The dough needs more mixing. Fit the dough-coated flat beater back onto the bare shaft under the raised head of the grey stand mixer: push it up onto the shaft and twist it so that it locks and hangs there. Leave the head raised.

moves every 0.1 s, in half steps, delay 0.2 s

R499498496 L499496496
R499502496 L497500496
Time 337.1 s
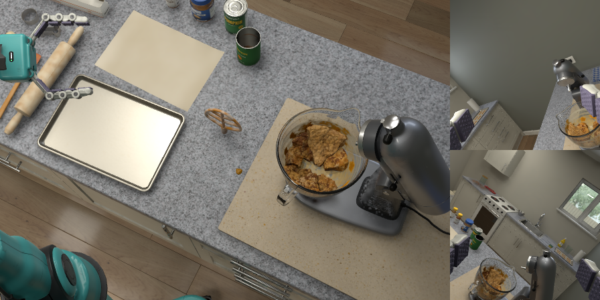C570 R506727248509507599592461494116e410675201 L428724379600507506503537407116e399673290

R497512496e500514500 L497510496e500514500
R497526496e498530500 L497526496e500530500
R497542496e500546500 L499542496e500546500
R499554496e506550499 L500554498e499552504
R499560496e510550498 L500560498e497554507
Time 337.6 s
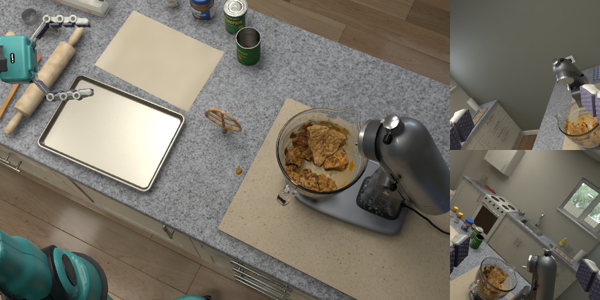C570 R506732248509507599592461494116e410679201 L428728379600507506503537407116e399677290

R500556498e508550498 L499556496e497552507
R500552498e502550500 L497550496e498552502
R497548496e500552500 L497548496e500552500
R497552496e500552500 L497550496e498552502
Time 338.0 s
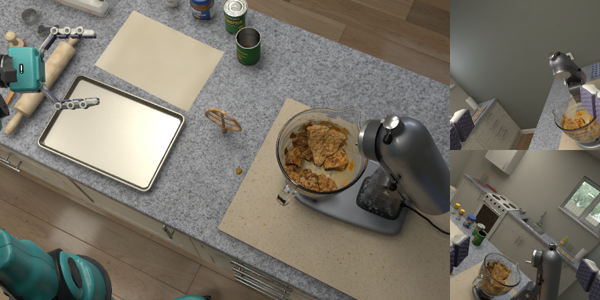C570 R506742248509507599592461494116e412688201 L428739379600507506503537407116e399686291

R497550496e500552500 L497550496e500552502
R499548496e500552500 L499548496e500552500
R499546496e498552500 L499546496e500552498
R499548496e498552500 L499546496e500552500
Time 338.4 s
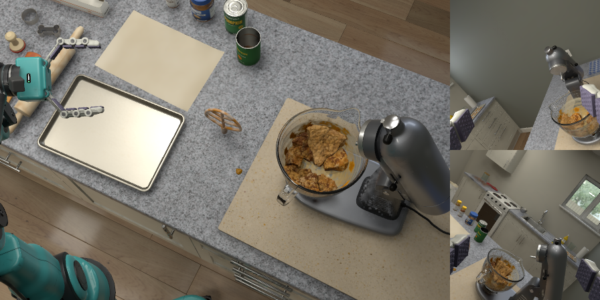C570 R506750248509507599592461494116e412697201 L428747379600507506503537407116e398695291

R497548496e500552500 L497548496e500552500
R497544496e496552501 L498544498e502552498
R498532498e488552502 L498532498e503548493
R500518498e490534502
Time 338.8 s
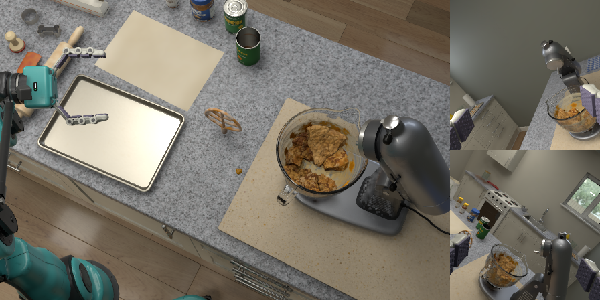C570 R506759247509507599592461494116e411706201 L428755379600507506503537407116e399704291

L499504496
hold
hold
hold
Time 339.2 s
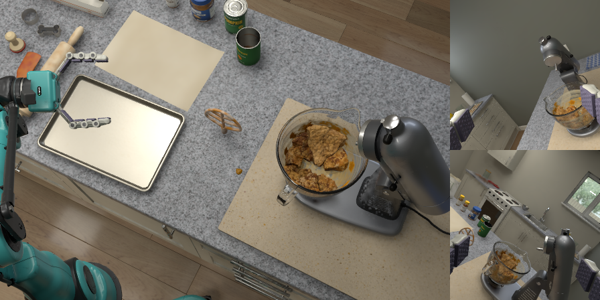C570 R506762248509507599592461494116e410710201 L428759379600507506503537407116e399708289

R497498496
L498498498502500500460
L498504502509502502460
L500514510515502505460
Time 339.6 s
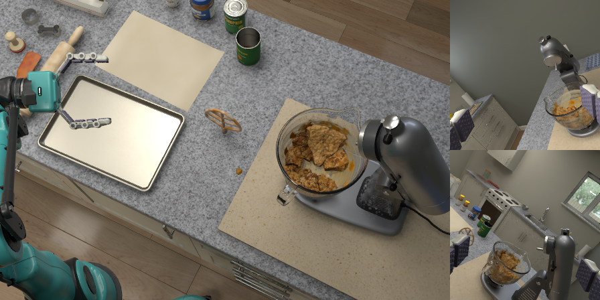C570 R506762248509507599592461494116e410710201 L428759379600507506503537407115e399708290

L502526518524504507460
L501534526533506510482
L502540530539508510500
L503544532543510511500
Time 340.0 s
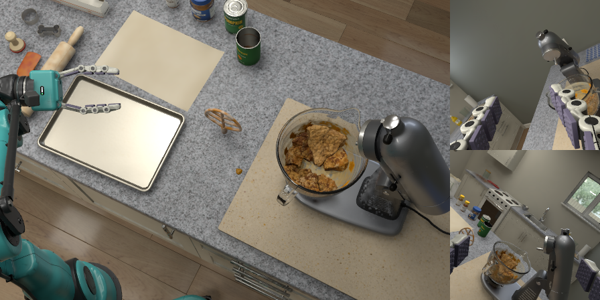C570 R506762247509507599592462494116e410710201 L428763382599510505500549413058e397708294

L505548532543510511500
L505550532546510513500
L507552531546510513500
L507552531546512513500
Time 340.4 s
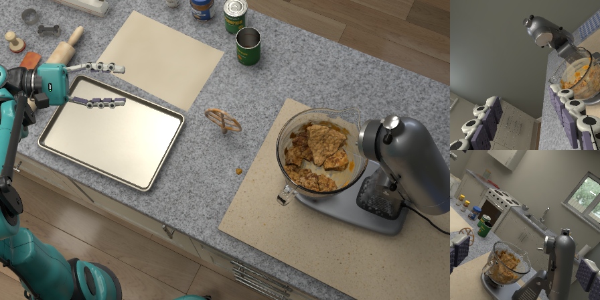C570 R506762248509507599592461494116e410710201 L429772389599515502491569428058e395710303

L506552529543512511500
L506554529543514511500
L508554529543514511500
L508556529545514511500
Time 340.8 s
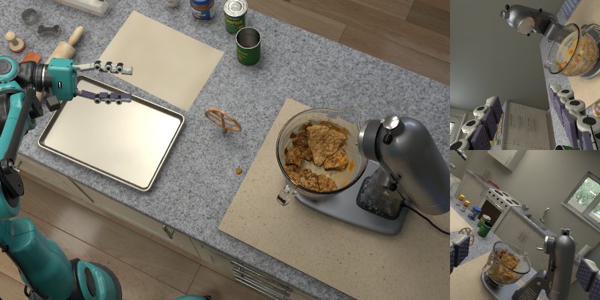C570 R506762248509507599592461494116e410710201 L430781394598522500481585450058e393713311

L508556527545516509500
L509558525543516509500
L509558525543516509500
L509558525543516509500
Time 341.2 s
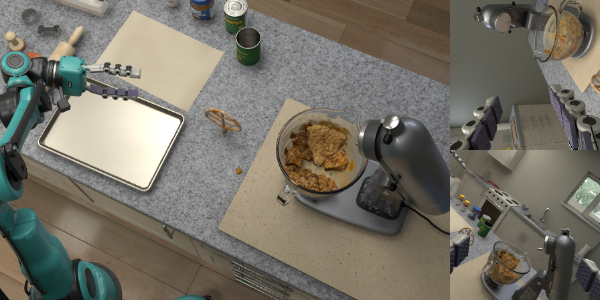C570 R506762248509507599592461494116e410710201 L432793401596528497472594480058e392717320

L509558523543518509500
L509560523543520509500
L510562520543520509500
L510562520543520509500
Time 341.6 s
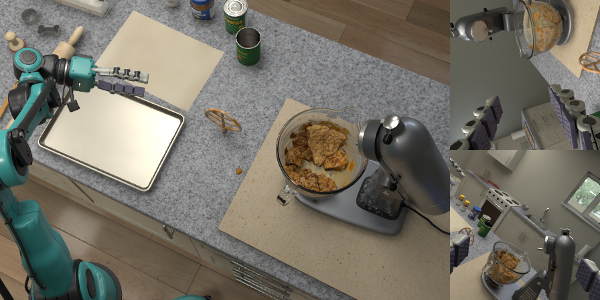C570 R506762248509507599592461494116e410710201 L434803405594534495467594504058e392722328

L512562520543520509500
L510562518542520507500
L512562518542522507500
L512564516540522508500
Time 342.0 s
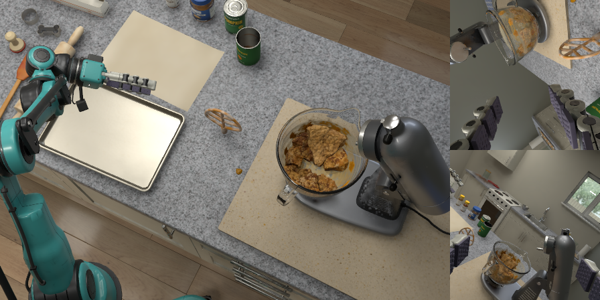C570 R506762248509507599592462494116e410710201 L436814409592540493464588532058e392727335

L512564516540524508500
L511566514540524508500
L511566512540524506500
L513566512540524506500
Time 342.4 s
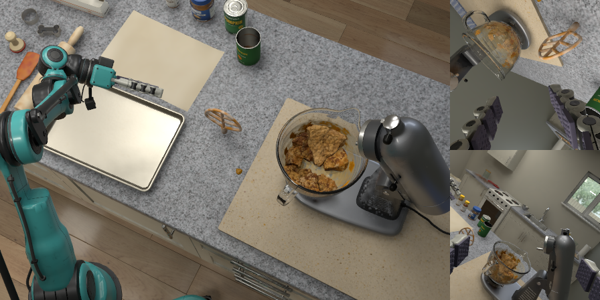C570 R506762248509507599592462494116e410710201 L438826412589545491468575557058e393733342

L513564512540526506500
L512566510540526506500
L512566508540528506500
L512568508538528506500
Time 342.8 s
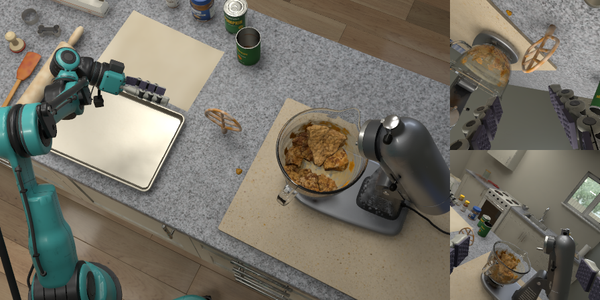C570 R506762248509507599592461494116e410710201 L441838415586551489476558578058e395739349

L511566506538528504500
L513566505538528504500
L513566503538528504500
L513568503538528504500
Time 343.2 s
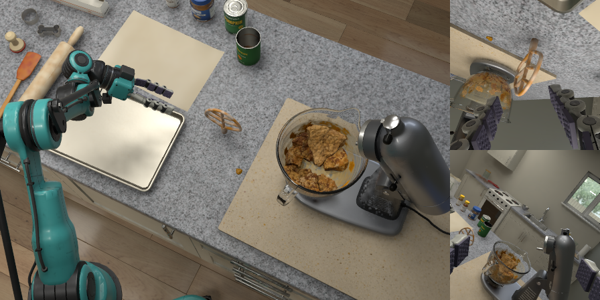C570 R506762248509507599592461494116e410710201 L443851416582556487489538592058e396746354

L511568502536530505500
L512568499536530505500
L512562498533528503500
L510552498529524504500
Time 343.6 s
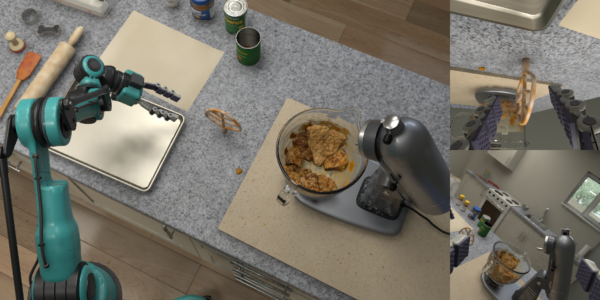C570 R506762248509507599592461494116e410710201 L446865417578561485508514599058e399754359

L506540499523520503500
L504530497517516503500
L502518498511510502500
hold
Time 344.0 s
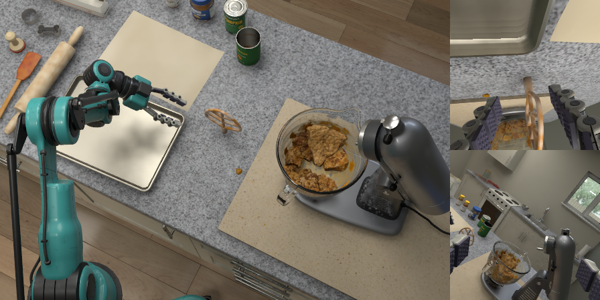C570 R506762248509507599592462494116e410710201 L447872417575564485519502598058e401759362

hold
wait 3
L499494496
L499492496
hold
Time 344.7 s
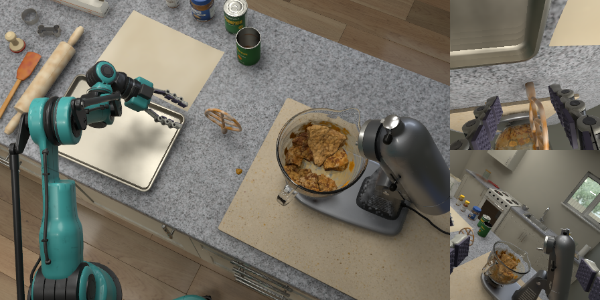C570 R506762248509507599592461494116e410710201 L447873417574565484521500598058e401760362

L497494496
hold
hold
hold
L513498501500508500500
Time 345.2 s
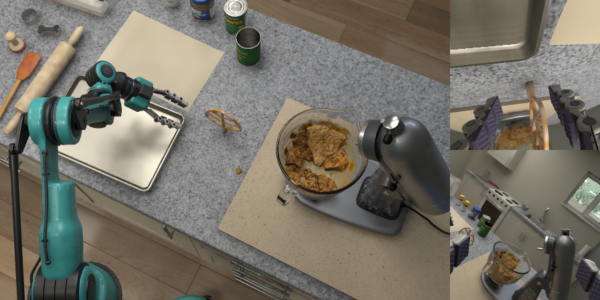C570 R506762248509507599592461494116e410710201 L447873417574565484521500598058e401759362

L529500504500516500500
L554504505500526500500
L574510503500530500500
L594514492502530500500
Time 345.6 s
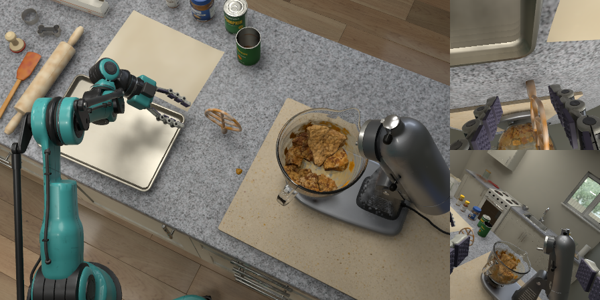C570 R506762248509507599592461494116e410710201 L452873418573565479528500596058e404762363

L604518480502524500500
L604520468502516500500
L594520462
L578516463
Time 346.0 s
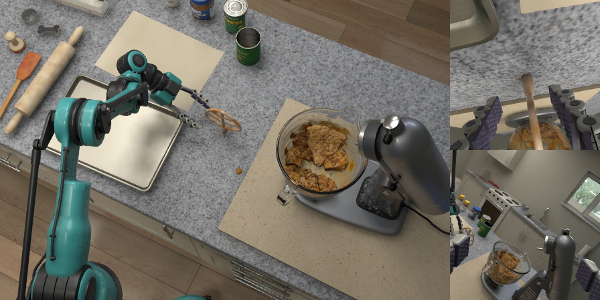C570 R506763248509507599592462494116e410710201 L469877416569565468543500590058e414768364

L563512468
L542508477500500498500
L527504484
L512500491
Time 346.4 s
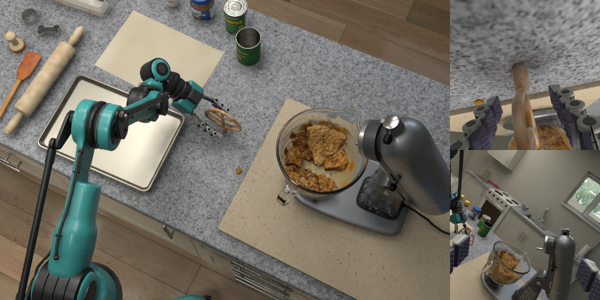C570 R506762248509507599592462494116e410710201 L481880410568565467544500590058e421769363

hold
L499496496
L499496496500500500460
L499496496500500500460
L500496498500500500460
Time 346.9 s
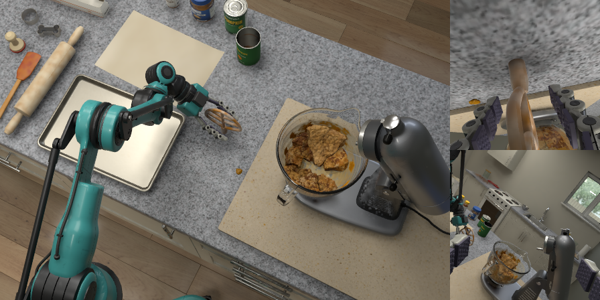C570 R506762248509507599592461494116e410710201 L483881410569565467544500590058e422770363

L498496498500500500460
L498496498500500500467
hold
hold
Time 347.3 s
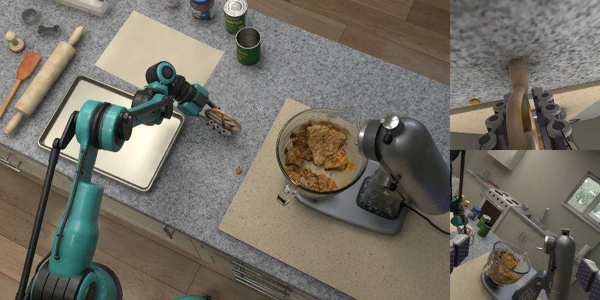C570 R506762248509507599592461494116e410710201 L483881410569565467544500590016e422770363

hold
hold
hold
L502480498498498500500
L502464498495494503500
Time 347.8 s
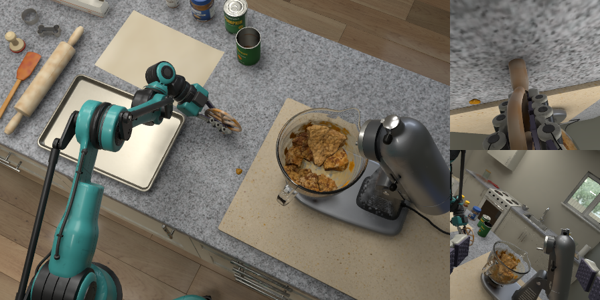C570 R506762248509507599592461494116e410710201 L483881410569565467544500590008e422770363

L503454495487488505500
L505452493481484506500
L507454492473478508500
L509454494469474510500
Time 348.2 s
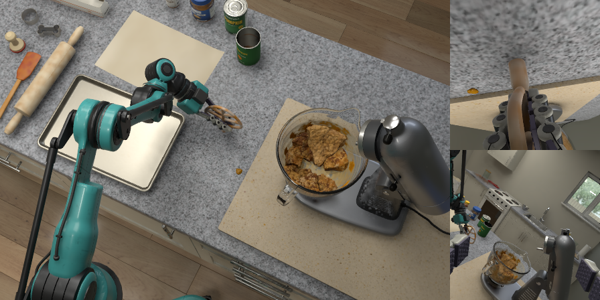C570 R506762248509507599592461494116e410710201 L483875409569564467538507592008e422765362

L511456496466472511500
L511456494464472512500
L513458493464472512500
L513458493464472512500
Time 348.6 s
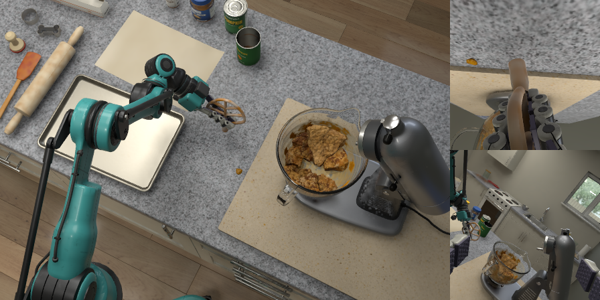C570 R506762248509507599592462494116e410710201 L486867409570562465520530593008e422761360

L515458493466472511500
L517458492466472511500
L518458490464474512500
L518458490464474514500
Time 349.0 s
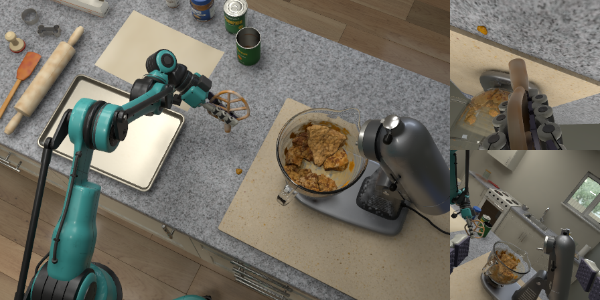C570 R506762248509507599592461494116e410710201 L488862408572560464504548588008e423758358

L518458490464474514500
L519458492464474514500
L519456492464474512500
L521458492462476512500
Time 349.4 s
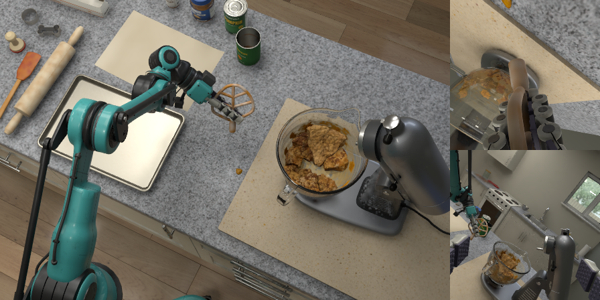C570 R506762248509507599592462494116e410710201 L492854407573557462484568572008e424755356

L520458490462476514500
L522458489462476514500
L524458489464476514500
L524458489464476514500
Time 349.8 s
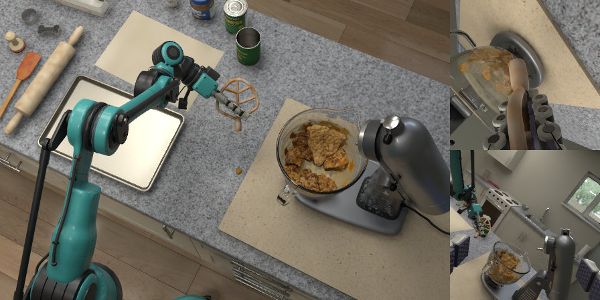C570 R506762248509507599592461494116e410710201 L495849406574555460471579554008e425752355

L524460489462476514500
L524460489462476514500
L524460489462478514500
L524460489462478514500
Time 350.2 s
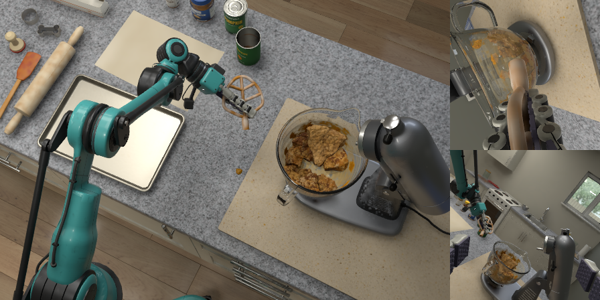C570 R506762248509507599592461494116e410710201 L501842404575551459456586526008e426750353

L526460488462478516500
L526460488462478516500
L526460488462478516500
L526460488462478516500
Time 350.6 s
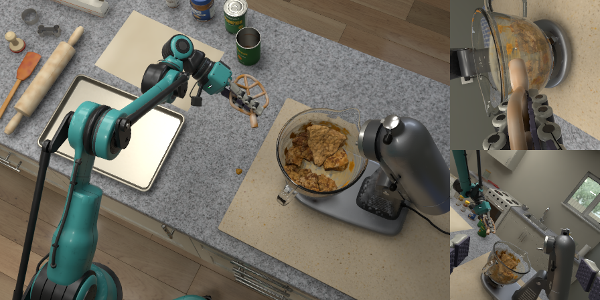C570 R506762248509507599592461494116e410710201 L505836403576549457447585503008e428747351

L528462488462480516500
L528462488461480516500
L528462488461480516500
L528464488461480516500
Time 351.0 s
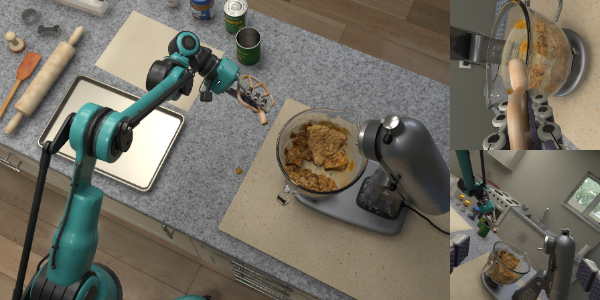C570 R506762248509507599592461494116e410710201 L510830402576547455440577477008e429746349

L528464488462480516500
L528464488462480516500
L528464488461482516500
L528466488461482516500
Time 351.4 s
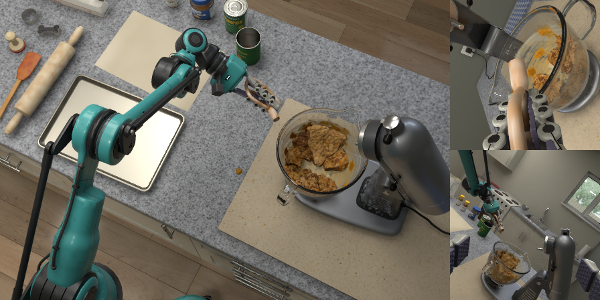C570 R506762248509507599592462494116e410710201 L516824400577543454437560450008e431745348

L528468488461482518500
L528468488461482518500
L528468488461482518500
L528468488461484518500
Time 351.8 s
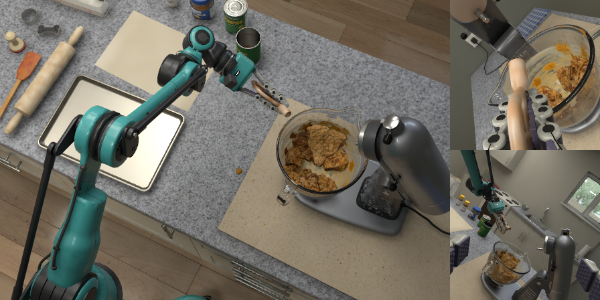C570 R506762248509507599592462494116e410710201 L520820399578541452438541434008e432744346

L528470486461484518500
L528470488461484518500
L528470488461484518500
L526472488461484518500
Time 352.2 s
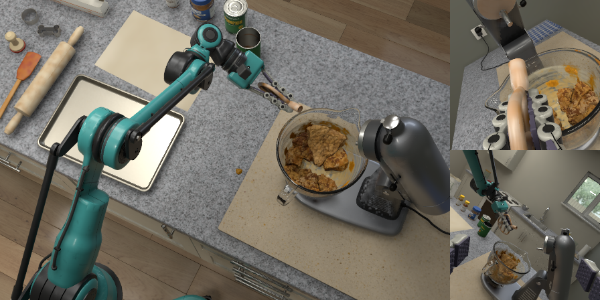C570 R506762248509507599592462494116e410710201 L526816397578538450442517421008e434744345

L526474488461484518500
L526474488461486520500
L528476488459486521500
L526476488459486521500
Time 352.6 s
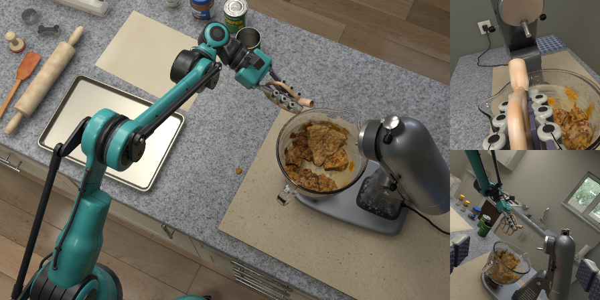C570 R506762248509507599592461494116e410710201 L531812396579535449449490415008e436744345

L526478488461486520500
L526478488461486520500
L526480488461486520500
L524480489459486521500
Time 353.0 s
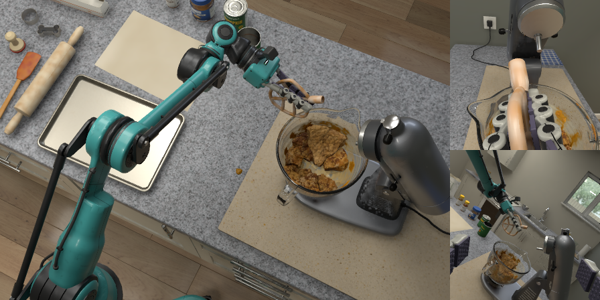C570 R506762248509507599592461494116e410710201 L536808394579532447459464416008e438745344

L522482489459488521500
L522482489461490520500
L520486490465490520500
L518488490469492517500
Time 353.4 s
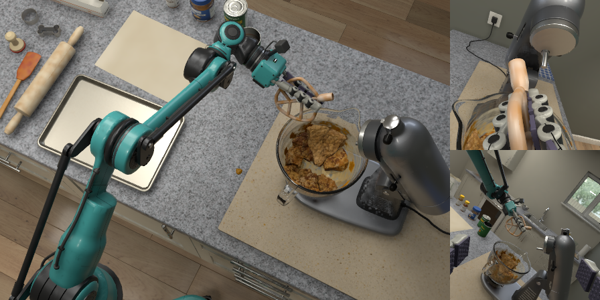C570 R506762248509507599592461494116e410710201 L540806393579529446471440426008e440747344

L512490491474492514500
L509490492482494510500
L503492495489496506500
L501494496
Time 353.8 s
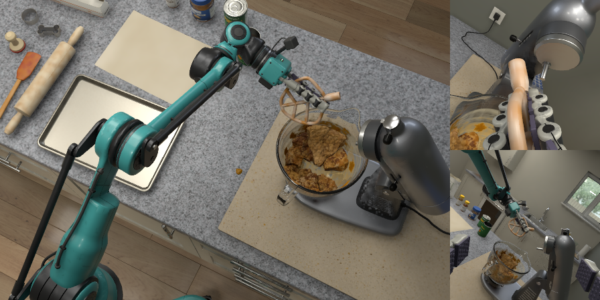C570 R506763248509507599592462494116e410710201 L543805392579526445480426436008e441748344

hold
hold
hold
L499502488505504497500
L500512480511508492500
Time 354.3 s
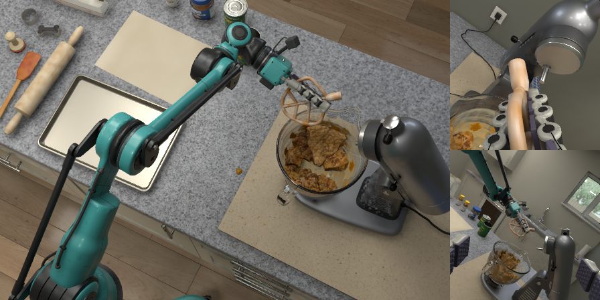C570 R506762248509507599592462494116e410710201 L544805392579526445481424437008e442748344

L504522471516512487500
L507530464519514482500
L509534457522518479500
L511536453524520479500
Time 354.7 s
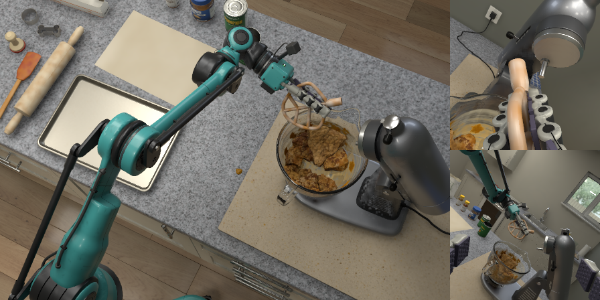C570 R506762248509507599592461494116e410710201 L544809388578525442473431433008e443749345

L514536450526520478500
L516534450526520476500
L520530451524518477500
L521524453522518479500
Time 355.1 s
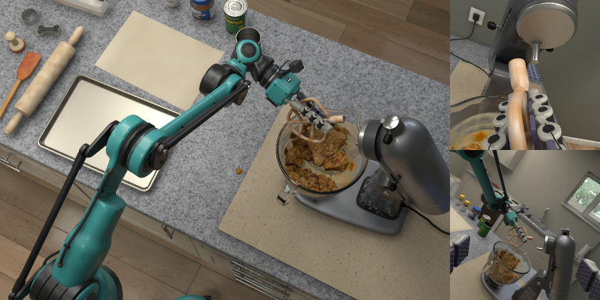C570 R506762248509507599592461494116e410710201 L547817379574523436454448428008e447753345

L522516461521514483500
L521508465518512486500
L521500473512508491500
L516492480
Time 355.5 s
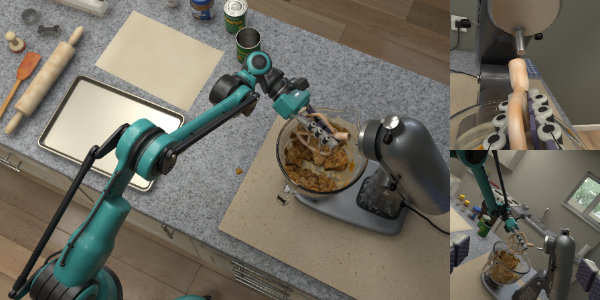C570 R506763248509507599592462494116e409710201 L551820373571523433444461427008e450755344

L512492487502502498500
hold
L499494496
hold
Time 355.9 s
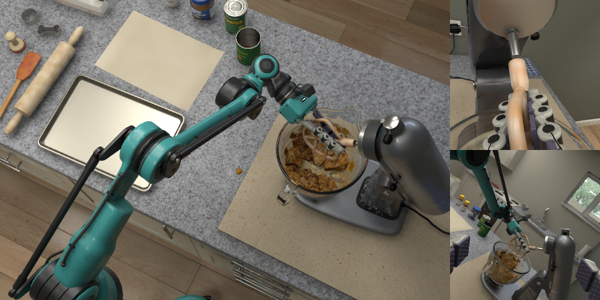C570 R506763248509507599592462494116e409710201 L554820371570523432441464427008e452756343

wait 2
L499494496
L501492494
L505490493
L505488493
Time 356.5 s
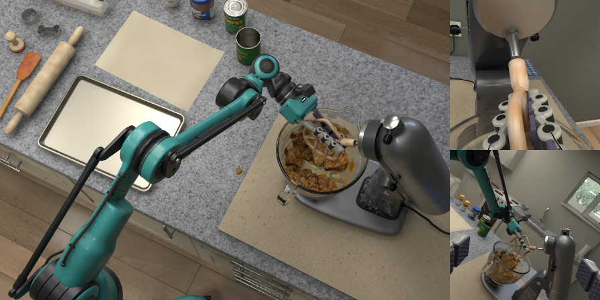C570 R506763248509507599592462494116e409710201 L554820371570523432441464427008e452756343

L507488492
L507488492
L507490492
L505490493
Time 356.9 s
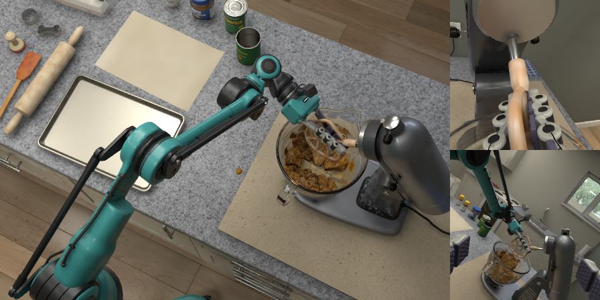C570 R506762248509507599592461494116e410710201 L555818370570523432441464427008e452755342

hold
L501492496
hold
hold
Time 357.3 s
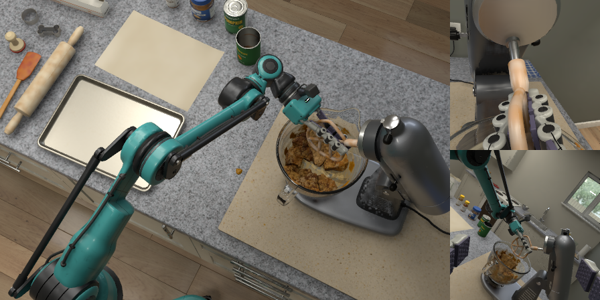C570 R506763248509507599592462494116e409710201 L556818370570523432441464427008e452755342

L505490495502500502500
L509486494503502504500
L512484491
L514482489
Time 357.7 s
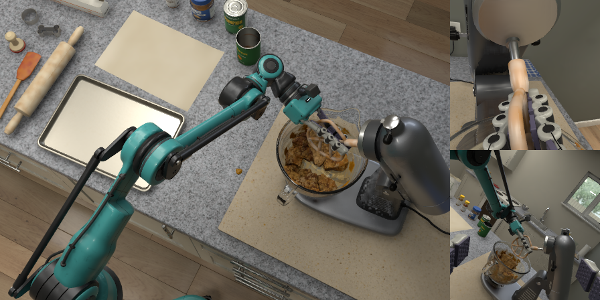C570 R506762248509507599592461494116e409710201 L556818370569526432441464427008e453755341

L516480488
L514480489
L516478490
L518476488
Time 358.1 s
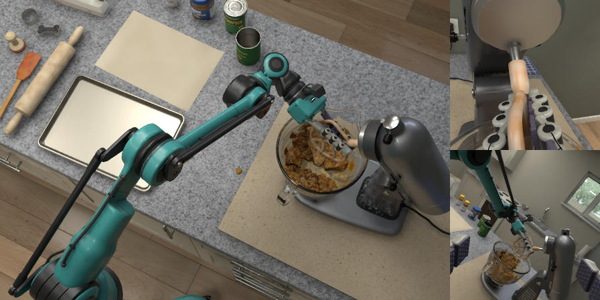C570 R506762248509507599592461494116e410710201 L558817369568527432441464428008e453755341

L522472487
L523470485
L522472487
R499498494
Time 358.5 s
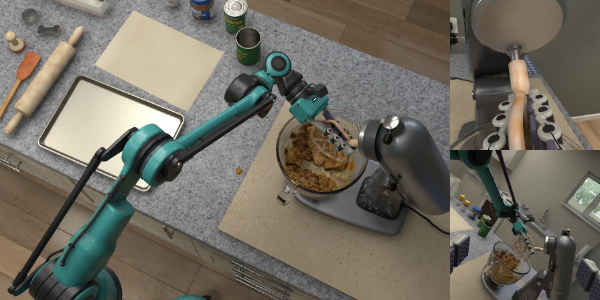C570 R506762248509507599592461494116e410710201 L559816368567528432441464428008e454754340

hold
hold
hold
L511482492507494496500
L507486494518490498500
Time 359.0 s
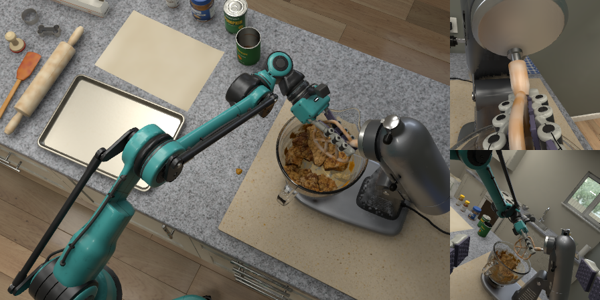C570 R506762248509507599592461494116e410710201 L559816368567528432441464428008e454754340

L507486496525484495500
L509488496531480490500
L509488496532476485500
R499498496 L511488496533476483500
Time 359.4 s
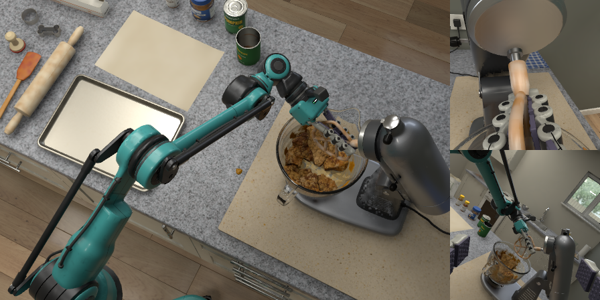C570 R506762248509507599592461494116e410710201 L560816369572536441446474420008e451747336

L509488496533476483500
L510488498533476483500
L510488498533476483500
L510488498533478483500
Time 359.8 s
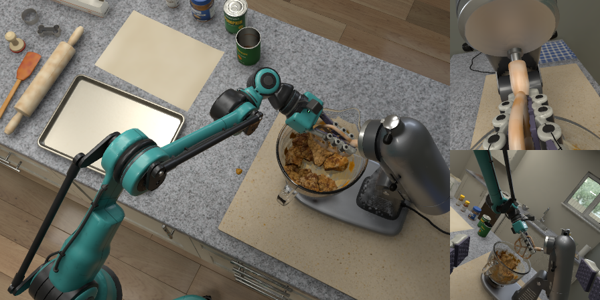C570 R506762248509507599592461494116e410710201 L560816369583539459457496410008e448738330

L508488498533478483500
L508488498533476483500
L508488498533476483500
L508488498535476482500
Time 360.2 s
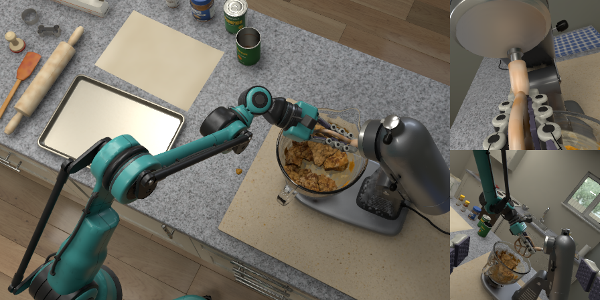C570 R506762248509507599592461494116e410710201 L560816370590537478470517406008e445732325

L508488498533476483500
L506488499533478483500
L505488497528480486500
L504488497522484489500
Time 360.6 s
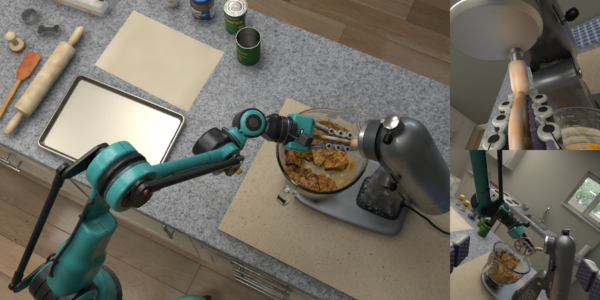C570 R506762248509507599592461494116e410710201 L560815371595531498486538408008e445730321

L502490498515490493500
L500494498
L498496498
L494498499
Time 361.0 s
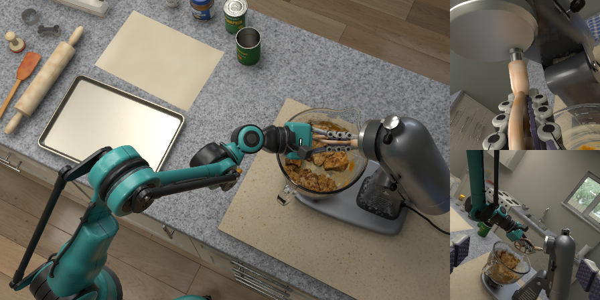C570 R506763248509507599592462494116e410710201 L560815371596526508494548412008e446729320

hold
hold
hold
L498496498
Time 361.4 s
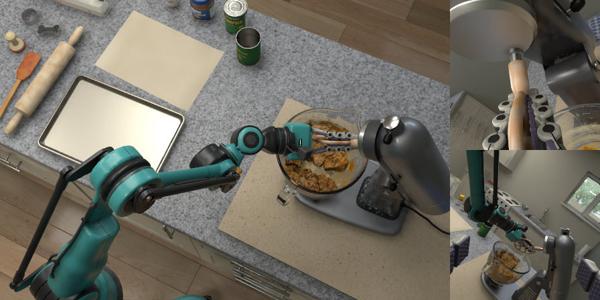C570 R506763247509507599592462494116e410710201 L560815371596526508495548412008e446730320

L497496496500500500540
L497496496500500500540
L497496496500500500540
L498496498500500500540
L498496498500500500537
hold
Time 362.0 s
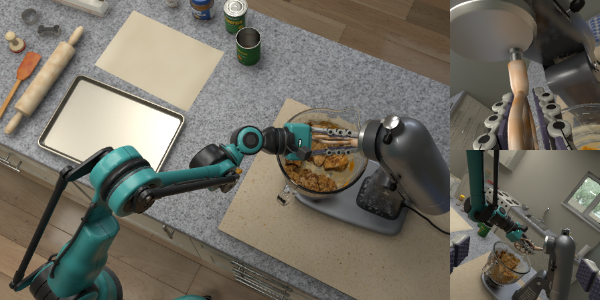C570 R506763248509507599592461494116e410710201 L560815371596526508495548412046e446730320

hold
hold
L495494497
L479490496
L456484495
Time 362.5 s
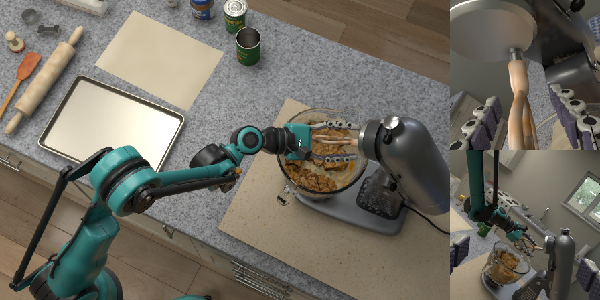C570 R506763248509507599592462494116e410710201 L560815371596526508495548412058e446730320

L431474494
L412466492
L402458490
L396452489
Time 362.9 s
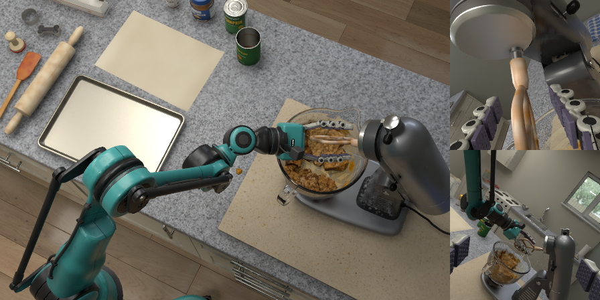C570 R506763248509507599592462494116e410710201 L552813371596526508495548412058e440725318

L394446490
L396440489
L406440491
L421444492
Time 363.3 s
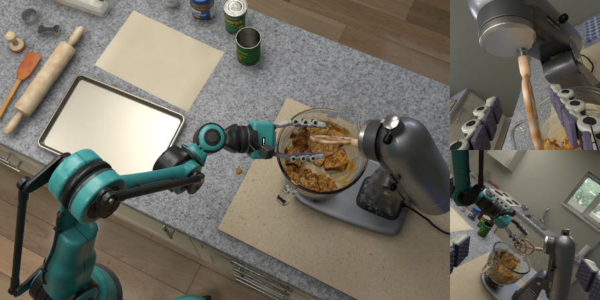C570 R506763248509507599592462494116e410710201 L535805369596526508495548412058e428717312

L440452494
L456462495
L474476495
hold
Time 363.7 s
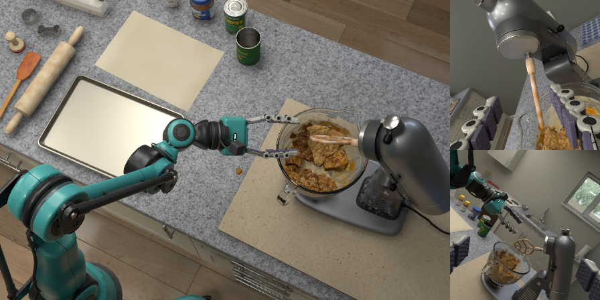C570 R506762247509507599592461494116e410710201 L521796368596526508494548412058e418712303

L496494499
hold
hold
hold
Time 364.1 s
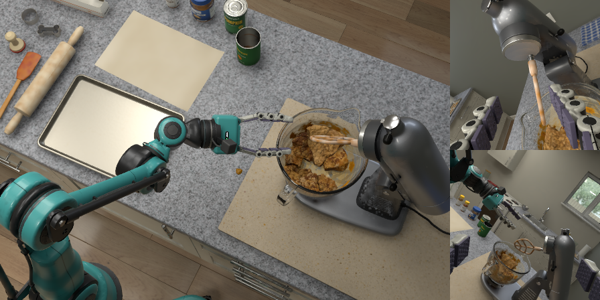C570 R506763248509507599592462494116e410710201 L519794368596526508495548412058e417711302

hold
hold
hold
hold
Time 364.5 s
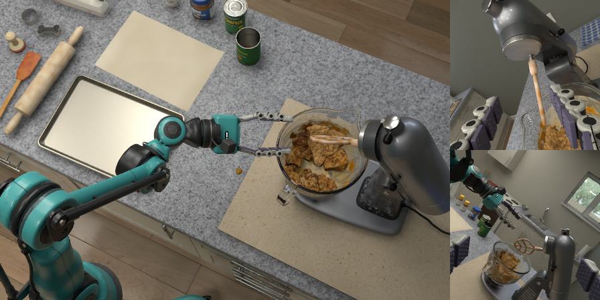C570 R506763248509507599592462494116e410710201 L519794368596526508495548412058e417711302

hold
hold
hold
hold
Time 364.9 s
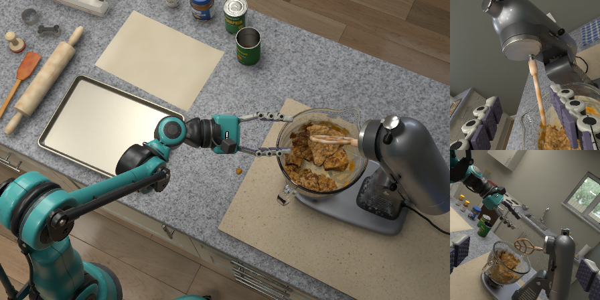C570 R506763248509507599592462494116e410710201 L519794368596526508495548412058e417711302

done
